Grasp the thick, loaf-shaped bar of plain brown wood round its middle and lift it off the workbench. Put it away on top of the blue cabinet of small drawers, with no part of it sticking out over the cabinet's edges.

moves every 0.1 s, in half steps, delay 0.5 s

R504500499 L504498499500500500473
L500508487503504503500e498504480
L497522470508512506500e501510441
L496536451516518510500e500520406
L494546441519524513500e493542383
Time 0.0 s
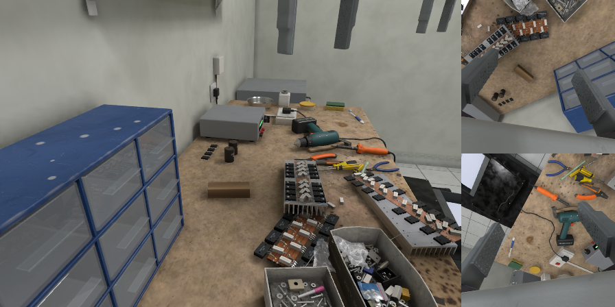C526 R646510470500600500415500447104e685446422 L532510358500600500415500448104e568442307

L495552443521528514500e482562380
L494556452521530514500e483572388
L493556462520530517500e495568401
L495552470518530518500e499572415
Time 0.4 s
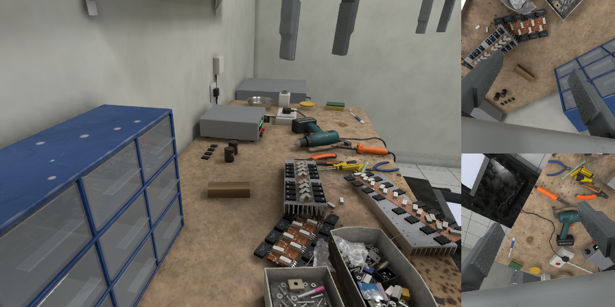C526 R646510471500600500415500447104e685446422 L531513354497600504412500452086e568443301

R504500501 L497550478518530518500e495580422
L495550485519530519500
L494550494517528520500
L494550500515528521500
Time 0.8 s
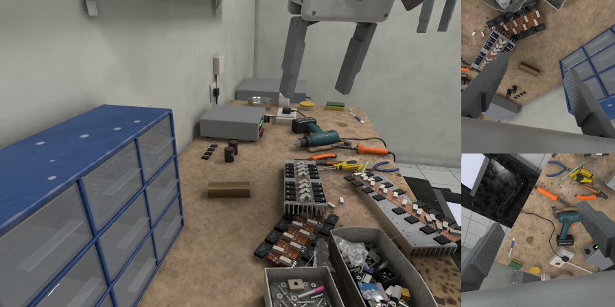C526 R646510470500600500415500447104e685446422 L529525343490597521404496471077e566454276

L495548512515528523500
L494548523514528525500
L493548533512528526500
L492550542510526526500
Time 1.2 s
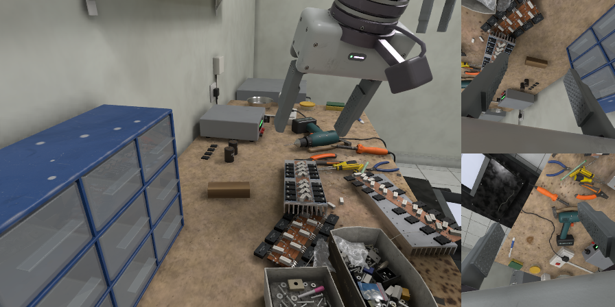C526 R646510470500600500415500447104e685446422 L528536339484592537401486491077e565471259

L491550553506526527500
L490552564505524530500
L487552573501524531500
L485552580497522532500
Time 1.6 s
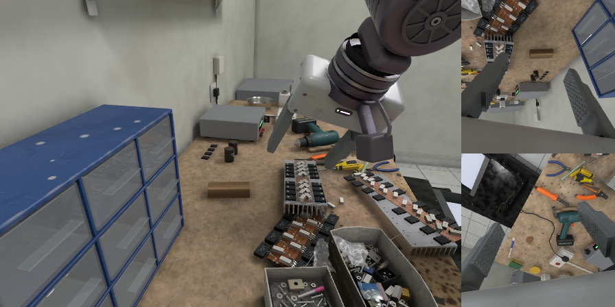C526 R646510470500600500415500447104e685446422 L526547343478584550405470509077e564486250

L483552587491520532500
L483550589487516533500
L483548587483516532500
L483546582478514530500
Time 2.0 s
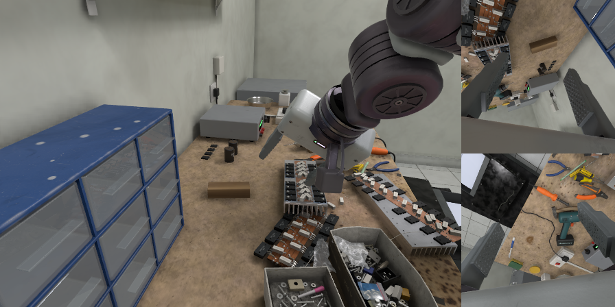C526 R646510470500600500415500447104e685446422 L523558355472576558416451524077e558495252

L482542577475512527500e450588639
L482538572473510527500e460562636
L483534566470512526500e473532630
L483532562470512524500e484518624
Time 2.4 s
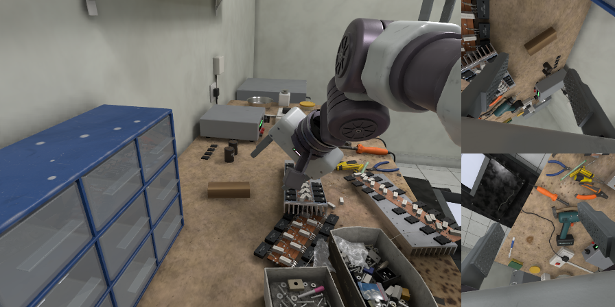C526 R646510470500600500415500447104e685446422 L520569373463573558434436539077e543508268

L483530555469510522500e490504616
L484530549467510521500e494492611
L484528545466510519500e502478610
L486526542466510519500e508474606
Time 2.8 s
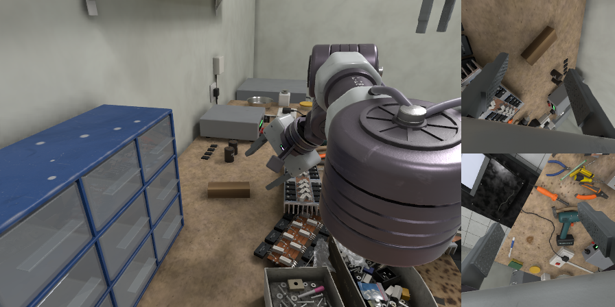C526 R646510470500600500415500447104e685446422 L516578389454574549452433556077e533525294

L485524538466510519500e511478599
L486524536467512516500e520476594
L487522531467512514500e523474589
L486520529464512513500e528474592
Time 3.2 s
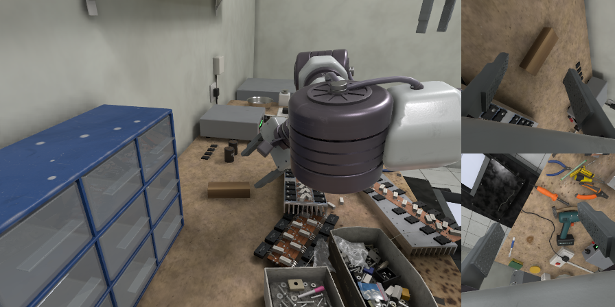C526 R646510470500600500415500448104e685446422 L512585401447576536468442575077e530526317

L488520529466510512500e533476593
L489520526466510512500e540486590
L490516522468512512500e541488579
L493512517473510508500e537492566
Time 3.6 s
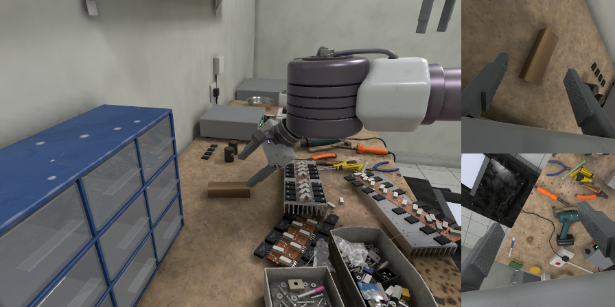C526 R646510470500600500415500447104e685446422 L508591409440576522481459589077e533521338

L493508512479508506500e532494555
L497508509485506505500e529500541
L498504507489504504500e523500535
L499500502492502502500
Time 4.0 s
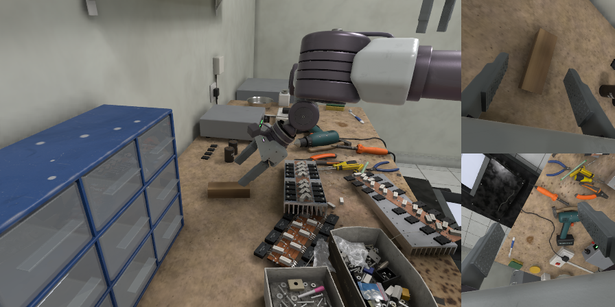C526 R646510470500600500415500447104e685446422 L505596415434574508491482598077e539516356

L501500502
L502502499496502501500
L502500499
L502498499498500501500
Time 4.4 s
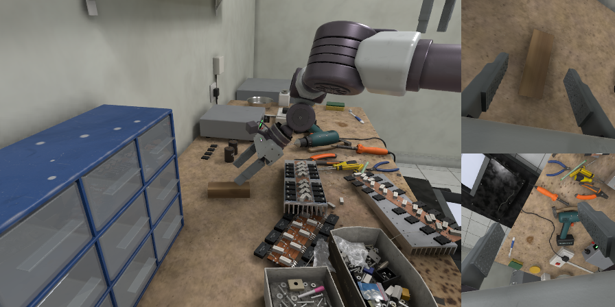C526 R646510470500600500415500447104e685446422 L503598418431572501497496600077e546514367

hold
hold
hold
L501498498
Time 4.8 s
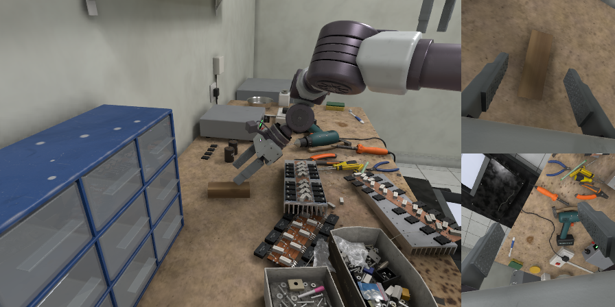C526 R646510470500600500415500447104e685446422 L503598419430571499499500600077e548514370

hold
L503496495
hold
hold
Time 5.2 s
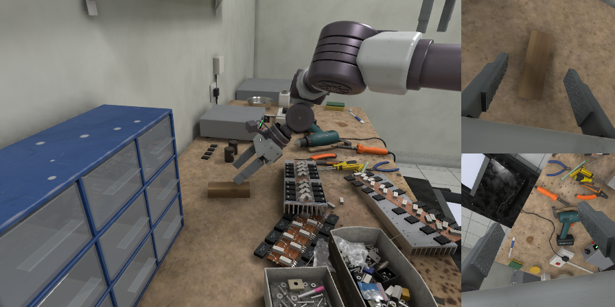C526 R646510470500600500415500447104e685446422 L503598419430571499498500600077e549515370

hold
L491518499
L481538500
L474548497
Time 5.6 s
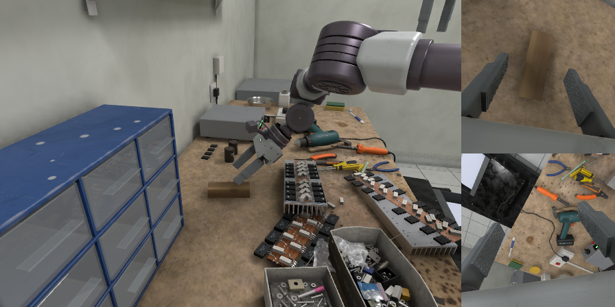C526 R646510470500600500415500447104e685446422 L503598419430571499498500600077e548515370

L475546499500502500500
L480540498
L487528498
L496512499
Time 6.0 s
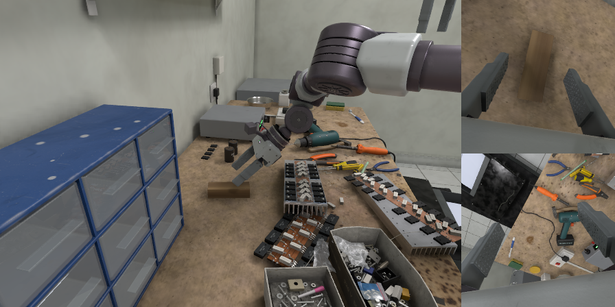C526 R646510470500600500415500447104e685446422 L501601419430571499498500600077e548515370

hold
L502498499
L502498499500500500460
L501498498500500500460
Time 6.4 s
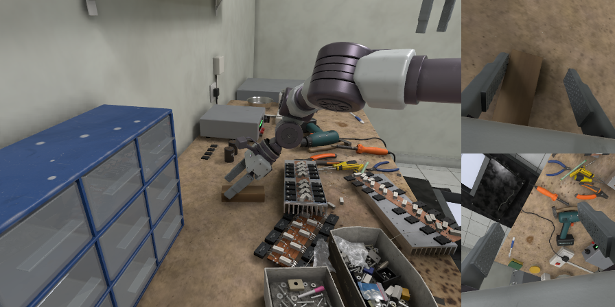C526 R646510470500600500415500447104e685446422 L496610419430571499499500600077e549522371

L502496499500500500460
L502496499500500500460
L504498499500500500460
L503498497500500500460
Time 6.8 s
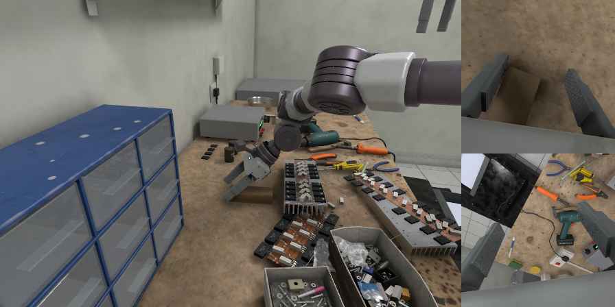C526 R646510470500600500415500447104e685446422 L496612419430571499499500600077e550524371

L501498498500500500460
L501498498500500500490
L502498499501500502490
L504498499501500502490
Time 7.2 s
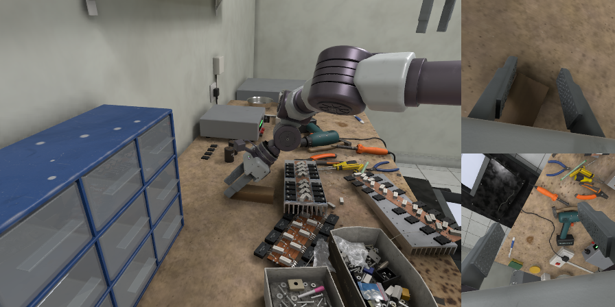C526 R646510470500600500415500447104e685446422 L496611419430572499499500600050e550524371

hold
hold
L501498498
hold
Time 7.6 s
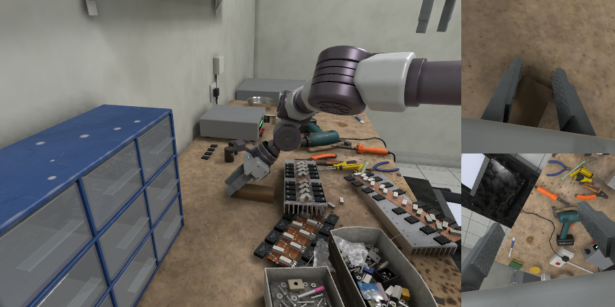C526 R646510470500600500415500447104e685446422 L496611419430572499499500600041e550524371

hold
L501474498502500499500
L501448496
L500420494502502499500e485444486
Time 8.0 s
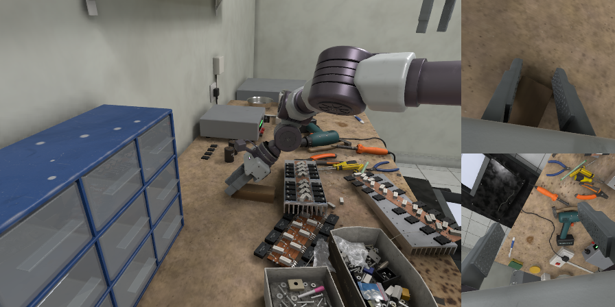C526 R646510470500600500415500447104e685446422 L496611419430571499499500600041e550524371

L499404490500504500500e483436480
L496394487500512500500e476426461
L493390483500520500500
L490392480500528500500
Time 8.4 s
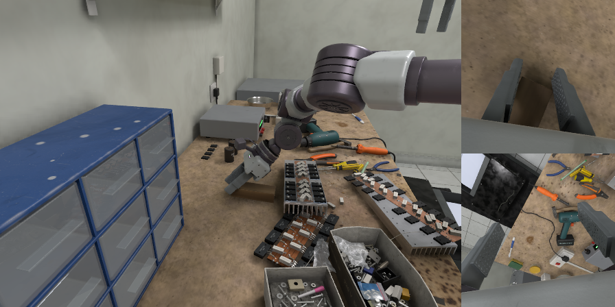C526 R646510470500600500415500447104e685446422 L496608419430571500499500600040e549523370

L490394480499534498500
L487396479498536499500
L484396476500538500500
L481398472500538500500
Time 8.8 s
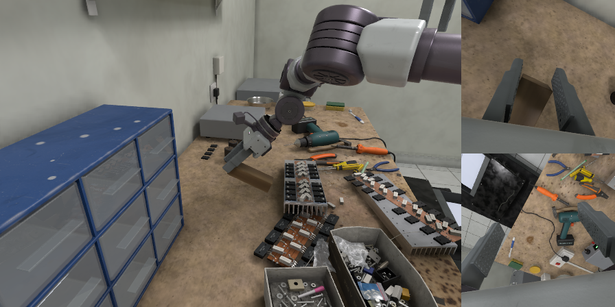C526 R646510470500600500415500447104e685446422 L495589417430571505506499600040e544509364

L480400469500538500500e488468393
L474404464500538500500
L469406459500536500500
L463412455500534500500
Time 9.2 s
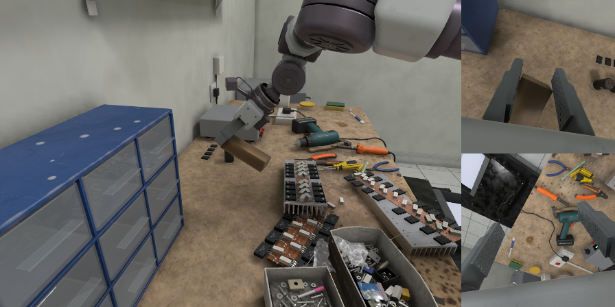C526 R646510470500600500415500447104e685446422 L492567413433572521530500595040e537495345

L456418451500528500500
L448428447501520502500
L438436442501512502500
L433452437500506500500
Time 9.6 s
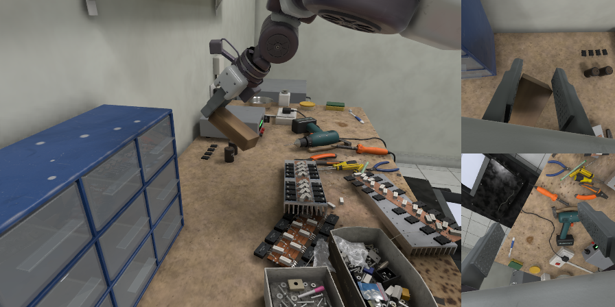C526 R646510470500600500415500447104e685446422 L486547406442572538554500584040e534488322

L426462435e505488494
L424474435
L422484438
L431498444
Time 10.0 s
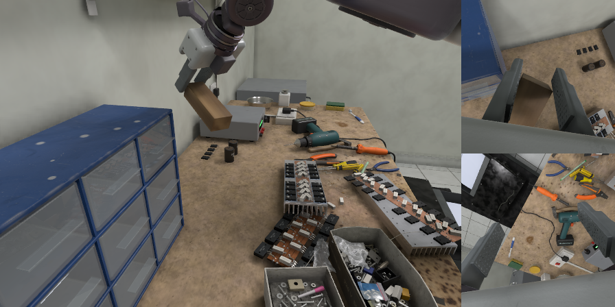C526 R646510470500600500415500447104e685446422 L476531396450571549569499573040e534488306

L441508451
L455518463
L469524474
L485522486
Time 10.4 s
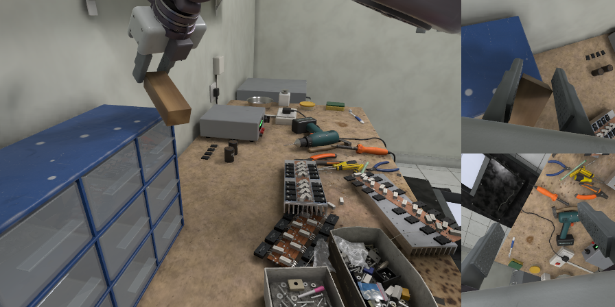C526 R646510470500600500415500447104e685446422 L460525382451572550570499571040e535486303

L496518493
hold
hold
L504498499
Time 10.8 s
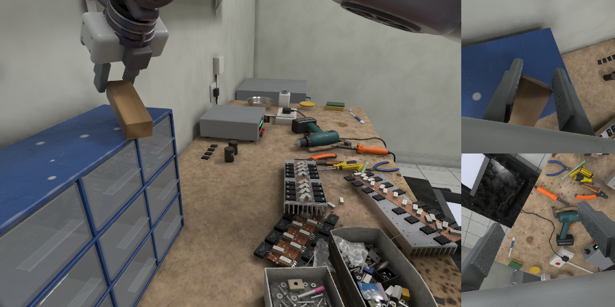C526 R646510470500600500415500447104e685446422 L447528374451572549570499571040e534487306

hold
hold
hold
L506496500
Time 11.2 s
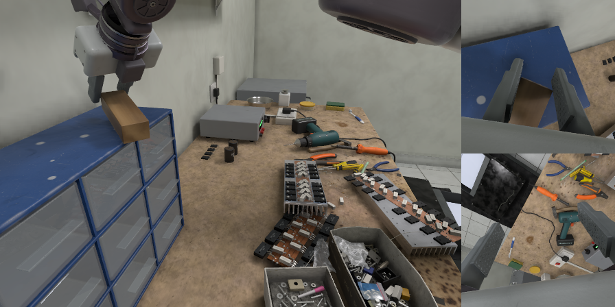C526 R646510470500600500415500447104e685446422 L446531372450572549570499572040e534489306

L508496500
hold
hold
hold
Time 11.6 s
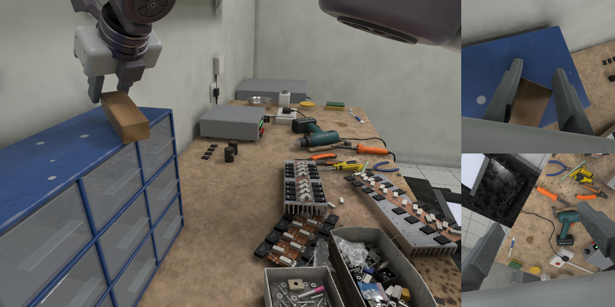C526 R646510470500600500415500447104e685446422 L445531372451572549570499572040e534489306

L504482501
L504470501
L506464500
L506470498
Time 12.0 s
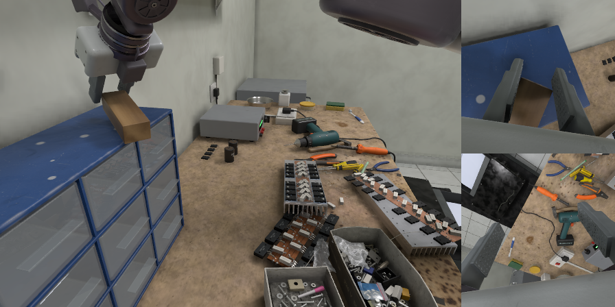C526 R646510470500600500415500447104e685446422 L446531372450572549570499572040e534489305

L504480499
hold
hold
hold
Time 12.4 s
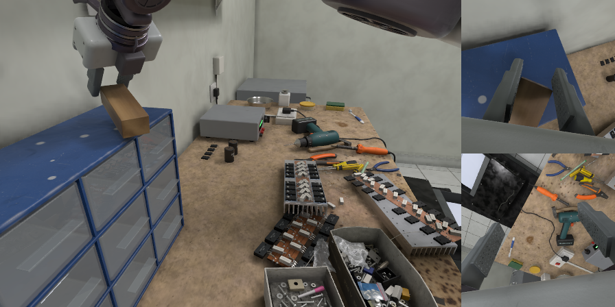C526 R646510470500600500415500447104e685446422 L446528373451572549570499572040e534488307

L517494507499500502500
L532490517
L547488530
L555490542
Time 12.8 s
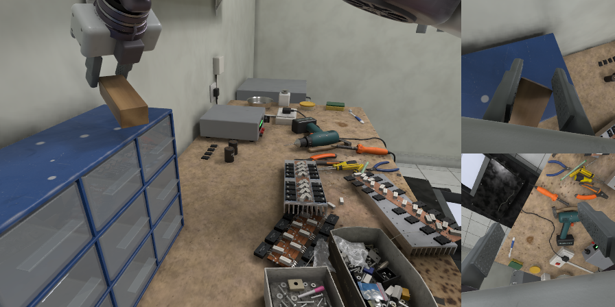C526 R646510470500600500415500447104e685446422 L446525373450572549570499572040e535486309

L563494554
L567496561499498498500e504486513
L566500566499494498500e503486524
L564504566500492500500e502488533
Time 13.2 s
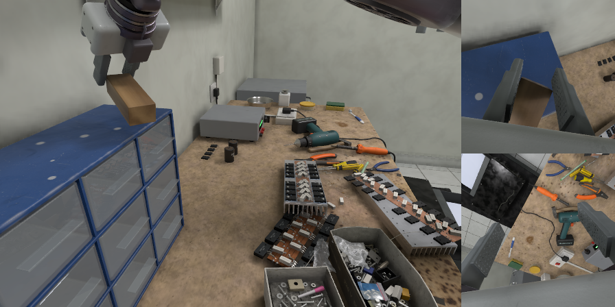C526 R646510470500600500415500447104e685446422 L449524375450571549570500572040e535486306

L564514564500490500500
L559520563500490500500
L557530562500488500500
L552540561500486500500
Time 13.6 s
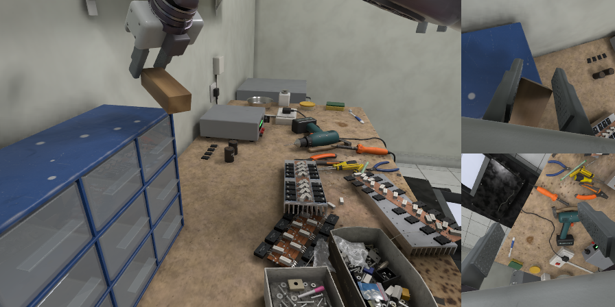C526 R646510470500600500415500447104e685446422 L462523387449571548569500573040e535485305

L544554555500486500500
L535564546499488498500
L528574535500486500500
L521580527500486500500
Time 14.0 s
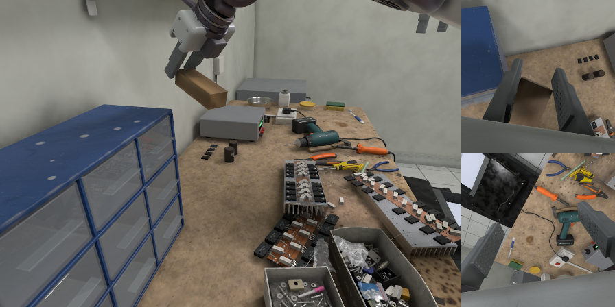C526 R646510470500600500415500447104e685446422 L474527400445571544563500578040e535483312

L513586521500486500500e499528552
L509588516500486500500
L505586511500488500500
L504588507500488500500
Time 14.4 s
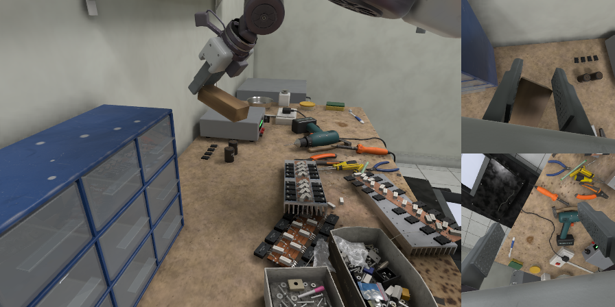C526 R646510470500600500415500447104e685446422 L482539411442572538555500583040e535485323

L503588503500490500500
L503588503500494500500
L502588501500496500500
L502588499e502544527
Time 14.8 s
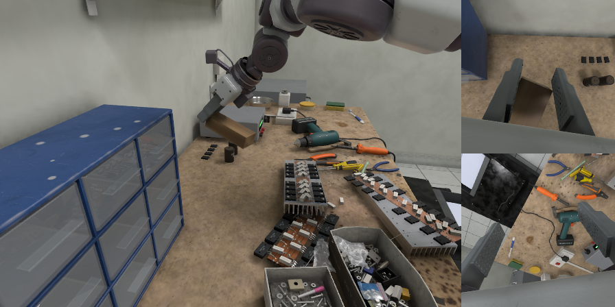C526 R646510470500600500415500447104e685446422 L484558416438572532546500589040e535490333

L502580499
L502570499
L504558499
L504546499
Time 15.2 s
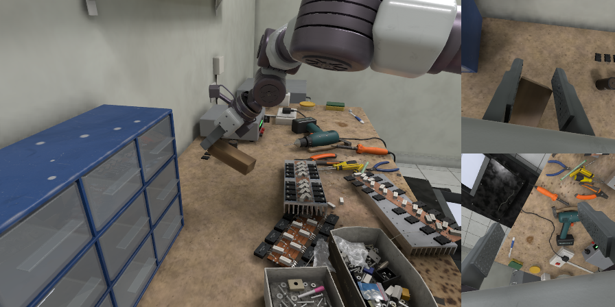C526 R646510470500600500415500447104e685446422 L484577417436572528540500592040e534500340

L504532499
L504520499
hold
L504500499
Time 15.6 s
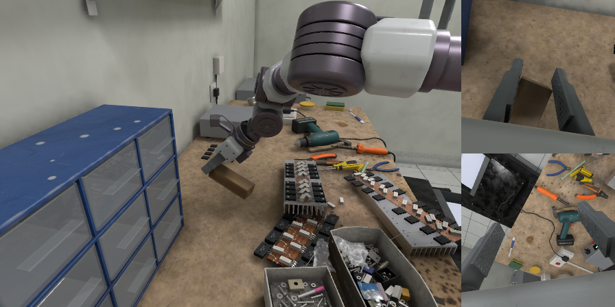C526 R646510470500600500415500447104e685446422 L483594417436572527540500592040e534509343

hold
hold
L502514499
L502532499
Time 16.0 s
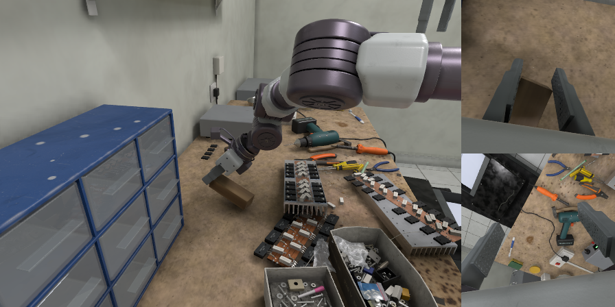C526 R646510470500600500415500447104e685446422 L484601417436572528540500592040e535514345

L504542499
L502538499
L504528499
L504520499501500502520
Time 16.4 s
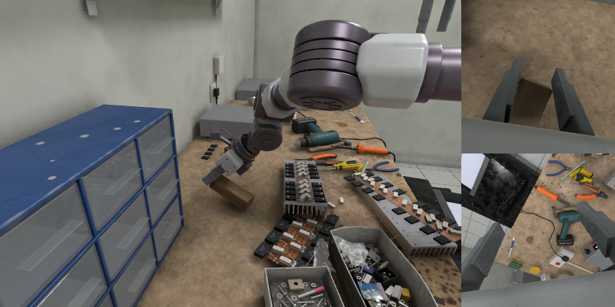C526 R646510470500600500415500447104e685446422 L484601417436572528540500592040e535514345

hold
L503502497
hold
L501498498
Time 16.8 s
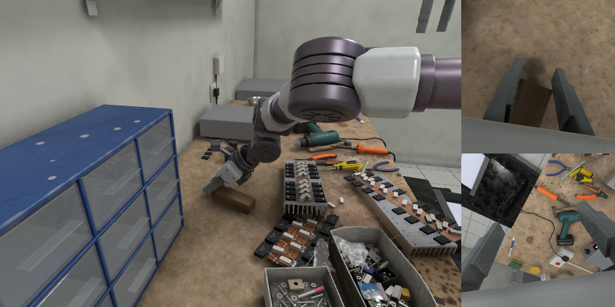C526 R646510470500600500415500447104e685446422 L483610417436572527540500592040e535519347

hold
L506496498500500500517
L518494490500506500500
L534492481500512500500
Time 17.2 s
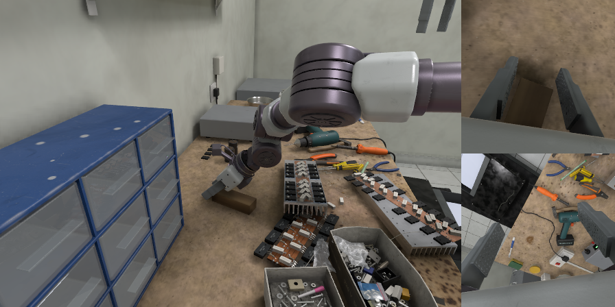C526 R646510470500600500415500447104e685446422 L484612417436571528540500592057e536521347

L546492471500516500500e482494449
L553494469500518500500e481504439
L549498470500518500500
L545502476500516500500
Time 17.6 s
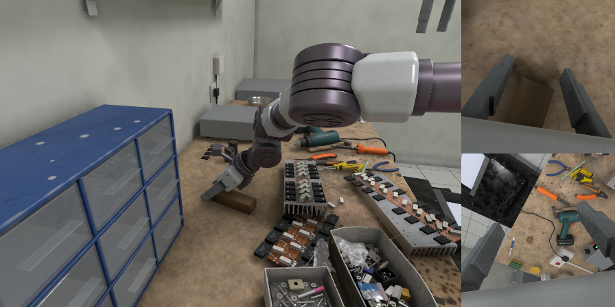C526 R646510470500600500415500447104e685446422 L484612417436571528540500592068e536521347

L534502481500512500500
L523502487500508500500
L513500494
L508498498500502500500
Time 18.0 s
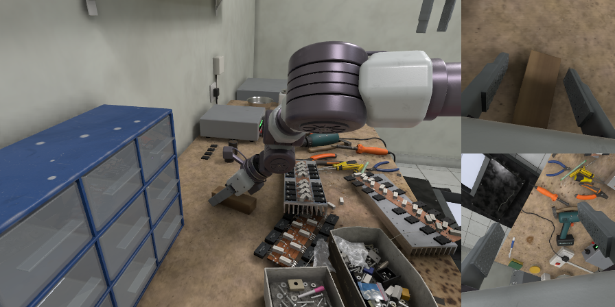C526 R646510470500600500415500447104e685446422 L493611411440572535551500586077e532520337

hold
hold
hold
hold
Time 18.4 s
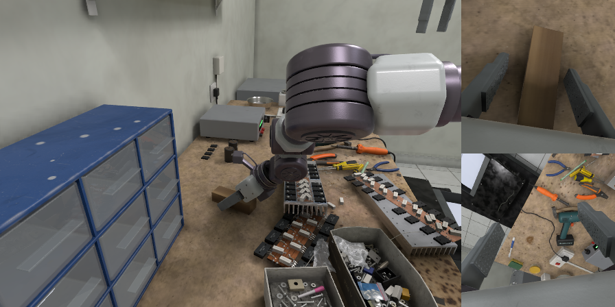C526 R646510470500600500415500447104e685446422 L499612408442572540557500582077e531520330

L500498500
L498498499
hold
hold
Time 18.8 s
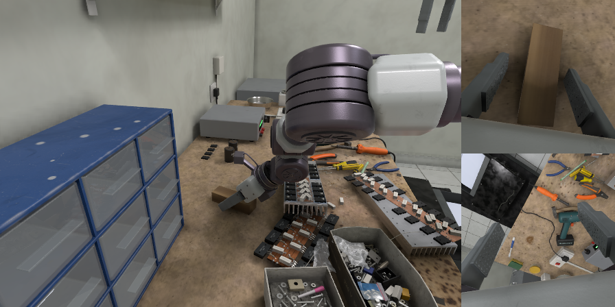C526 R646510470500600500415500447104e685446422 L500612408443572540558500582077e531520329

hold
L506496505500496500485
L509496508502490499460
L507496508502492499460
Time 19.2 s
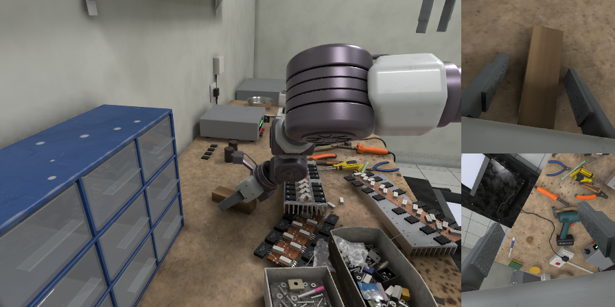C526 R646510470500600500415500447104e685446422 L499612408443572540557500582077e531520329

L505498503500498500460
L501498498500500500460
L503498497501500502460
L502498499501500502460
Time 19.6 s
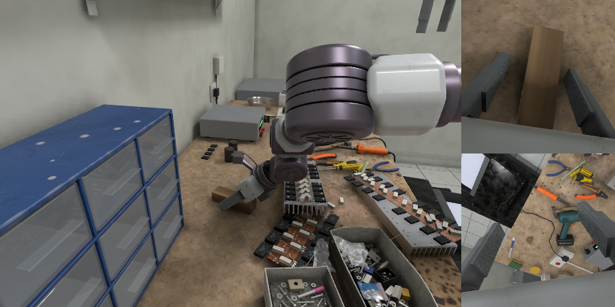C526 R646510470500600500415500447104e685446422 L499612408442572539556500583074e531520330

L504498501500500500490
L502498499500500500490
L502498499500500500490
hold
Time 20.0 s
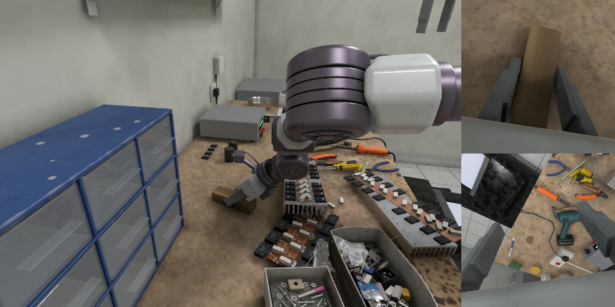C526 R646510470500600500415500447104e685446422 L500612409441571538554499584040e531520331

hold
hold
hold
L501472498498500501500
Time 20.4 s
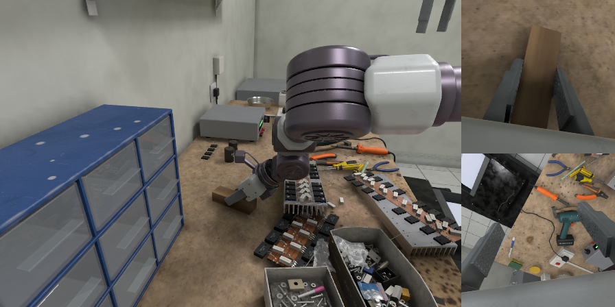C526 R646510470500600500415500447104e685446422 L500612409441571538554500584039e531520332

L501444498
L501412498
L500394494
L495384491e500440479
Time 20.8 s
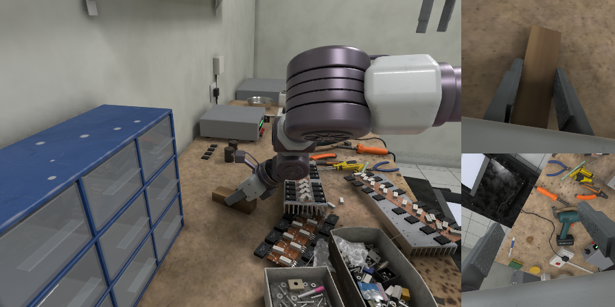C526 R646510470500600500415500447104e685446422 L500612409441571538554500584039e531520332

L493382490
L490382488500502500500
L487382485500504500500
L482382482500506500500
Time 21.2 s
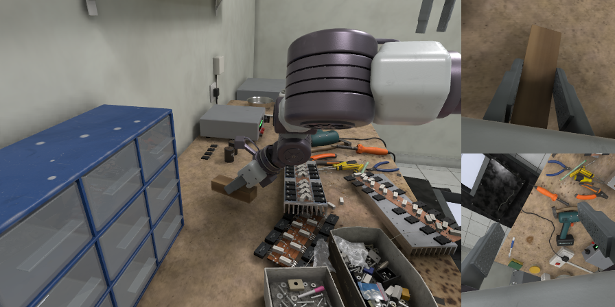C526 R646510470500600500415500447104e685446422 L500599408441571538554500584039e530516329

L479384479498508501500
L474386477500510500500e509460460
L468390472501510502500
L459396469501510502500
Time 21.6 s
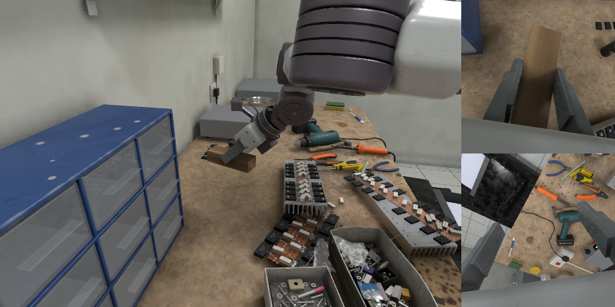C526 R646510470500600500415500447104e685446422 L498576406442571538555500584039e530504322

L452404465500510500500
L439412458500508500500
L432422454500508500500
L422436449501508502500
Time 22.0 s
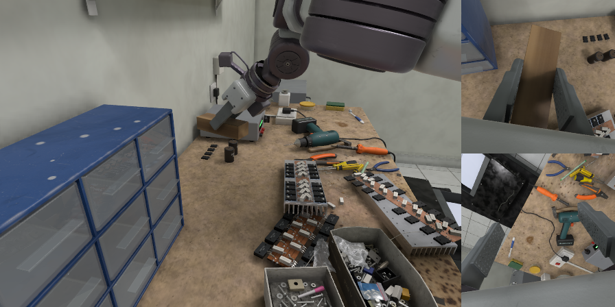C526 R646510470500600500415500447104e685446422 L492552401444572542560500580039e532496313

L417450446501508502500
L410466444501506502500e503486503
L407478443501504502500
L415494449
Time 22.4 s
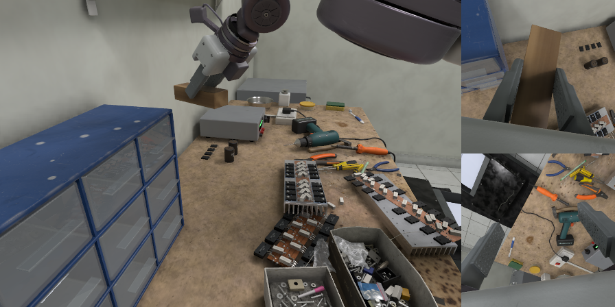C526 R646510470500600500415500447104e685446422 L481533394447572546566500575039e533492305

L428508455
L443520465
L461526474
L481524485
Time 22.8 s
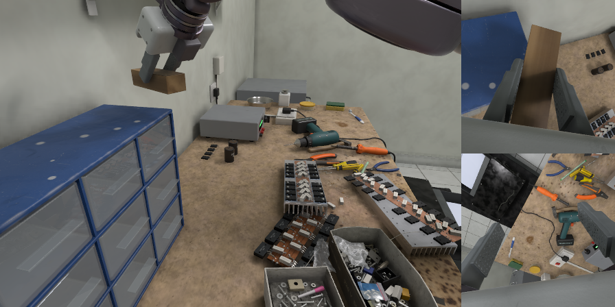C526 R646510470500600500415500447104e685446422 L462525383450572549570499572039e534490302

L494518494
L501510498
hold
hold
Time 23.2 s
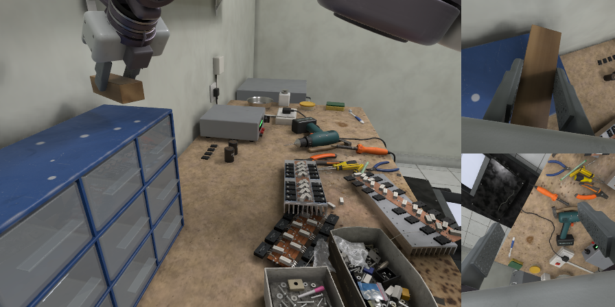C526 R646510470500600500415500447104e685446422 L447527374450571549570500571039e534489307

hold
hold
hold
L508496500
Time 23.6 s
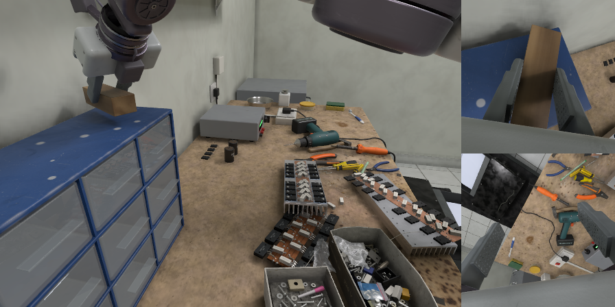C526 R646510470500600500415500447104e685446422 L445531373450571549570500571039e533491307

hold
hold
hold
L504512499
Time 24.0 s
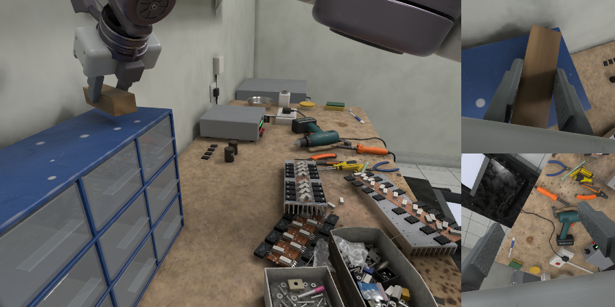C526 R646510470500600500415500447104e685446422 L445531373450571549570500572039e533491307

L504526499
L504528499
L504520499
L504510499
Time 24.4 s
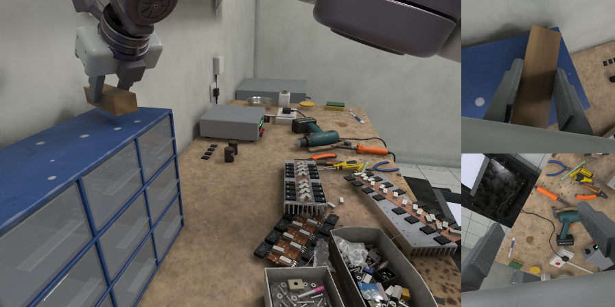C526 R646510470500600500415500447104e685446422 L445531373450571549570500572039e533491307

hold
hold
hold
L504502499500500500512
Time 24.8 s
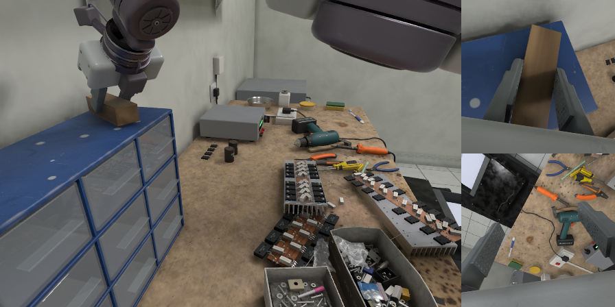C526 R646510470500600500415500447104e685446422 L445536373450571549570500572039e532494305

hold
hold
hold
L506492498498500501520
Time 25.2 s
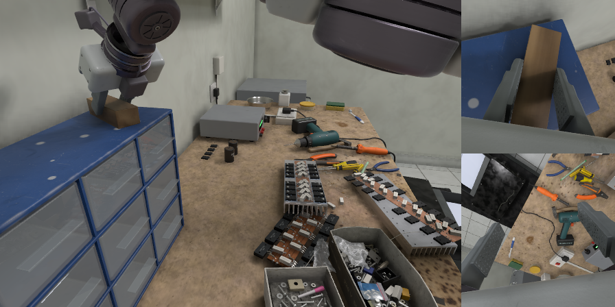C526 R646510470500600500415500447104e685446422 L445537373450571549570500572039e532494305

L512480492
L521464485
L530446474
L538436465
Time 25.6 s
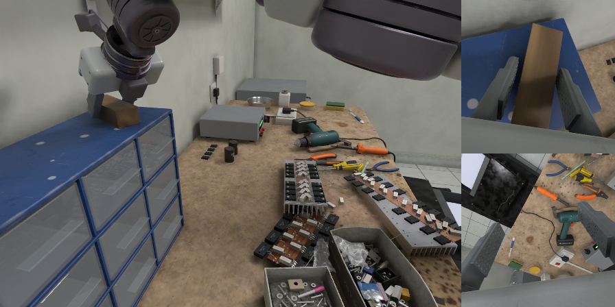C526 R645510470500600500415500447104e685446422 L445537373450571549570500572051e532495304

L544432459
L549432456
L549440456
L546450459
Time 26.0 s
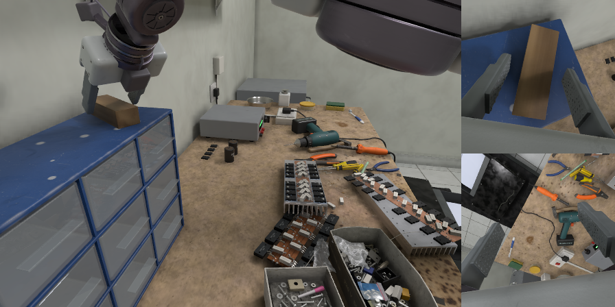C526 R646510470500600500415500447104e685446422 L447533371450571549570501572071e533493303

L539464465
L530474474
L519486486
hold
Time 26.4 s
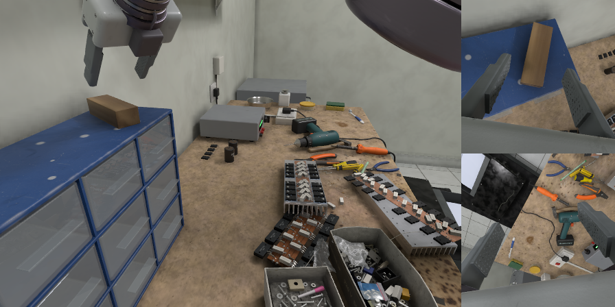C526 R646510470500600500415500447104e685446422 L456519363449571549570501572071e535491295

hold
hold
hold
hold
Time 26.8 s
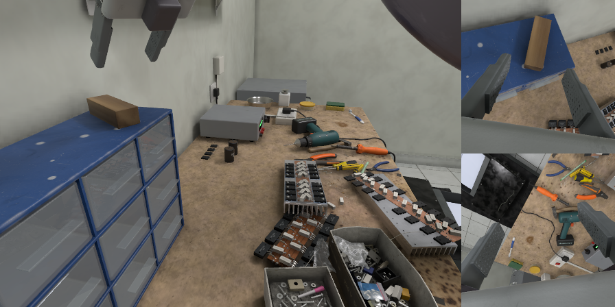C526 R646510470500600500415500447104e685446422 L462512356449571549570501572071e537490289

hold
hold
hold
hold
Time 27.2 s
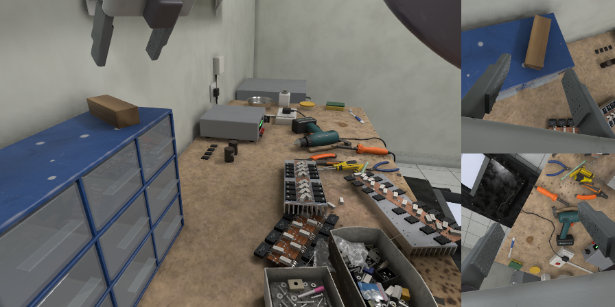C526 R646510470500600500415500447104e685446422 L463512356450571549570501572071e537490288

hold
hold
hold
hold
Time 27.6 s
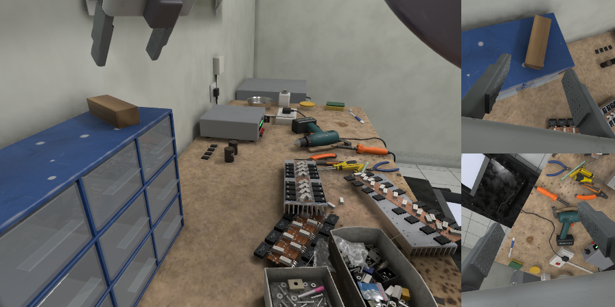C526 R646510470500600500415500447104e685446422 L463512356450571549570501572071e537490288

hold
hold
hold
hold
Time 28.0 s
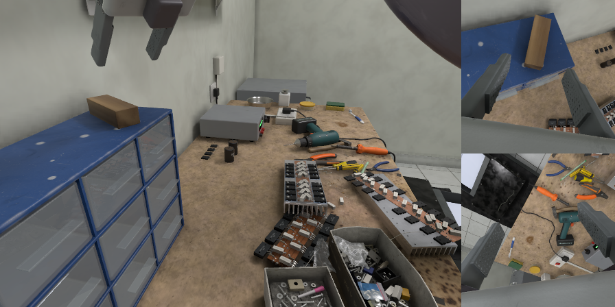C526 R646510470500600500415500447104e685446422 L463512356450571549570501572071e537490288

hold
hold
hold
hold
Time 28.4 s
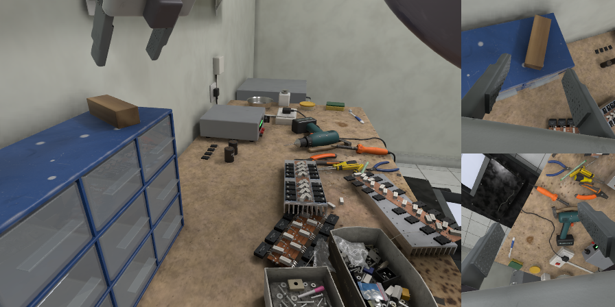C526 R646510470500600500415500447104e685446422 L463512356450571549570501572071e537490288

done
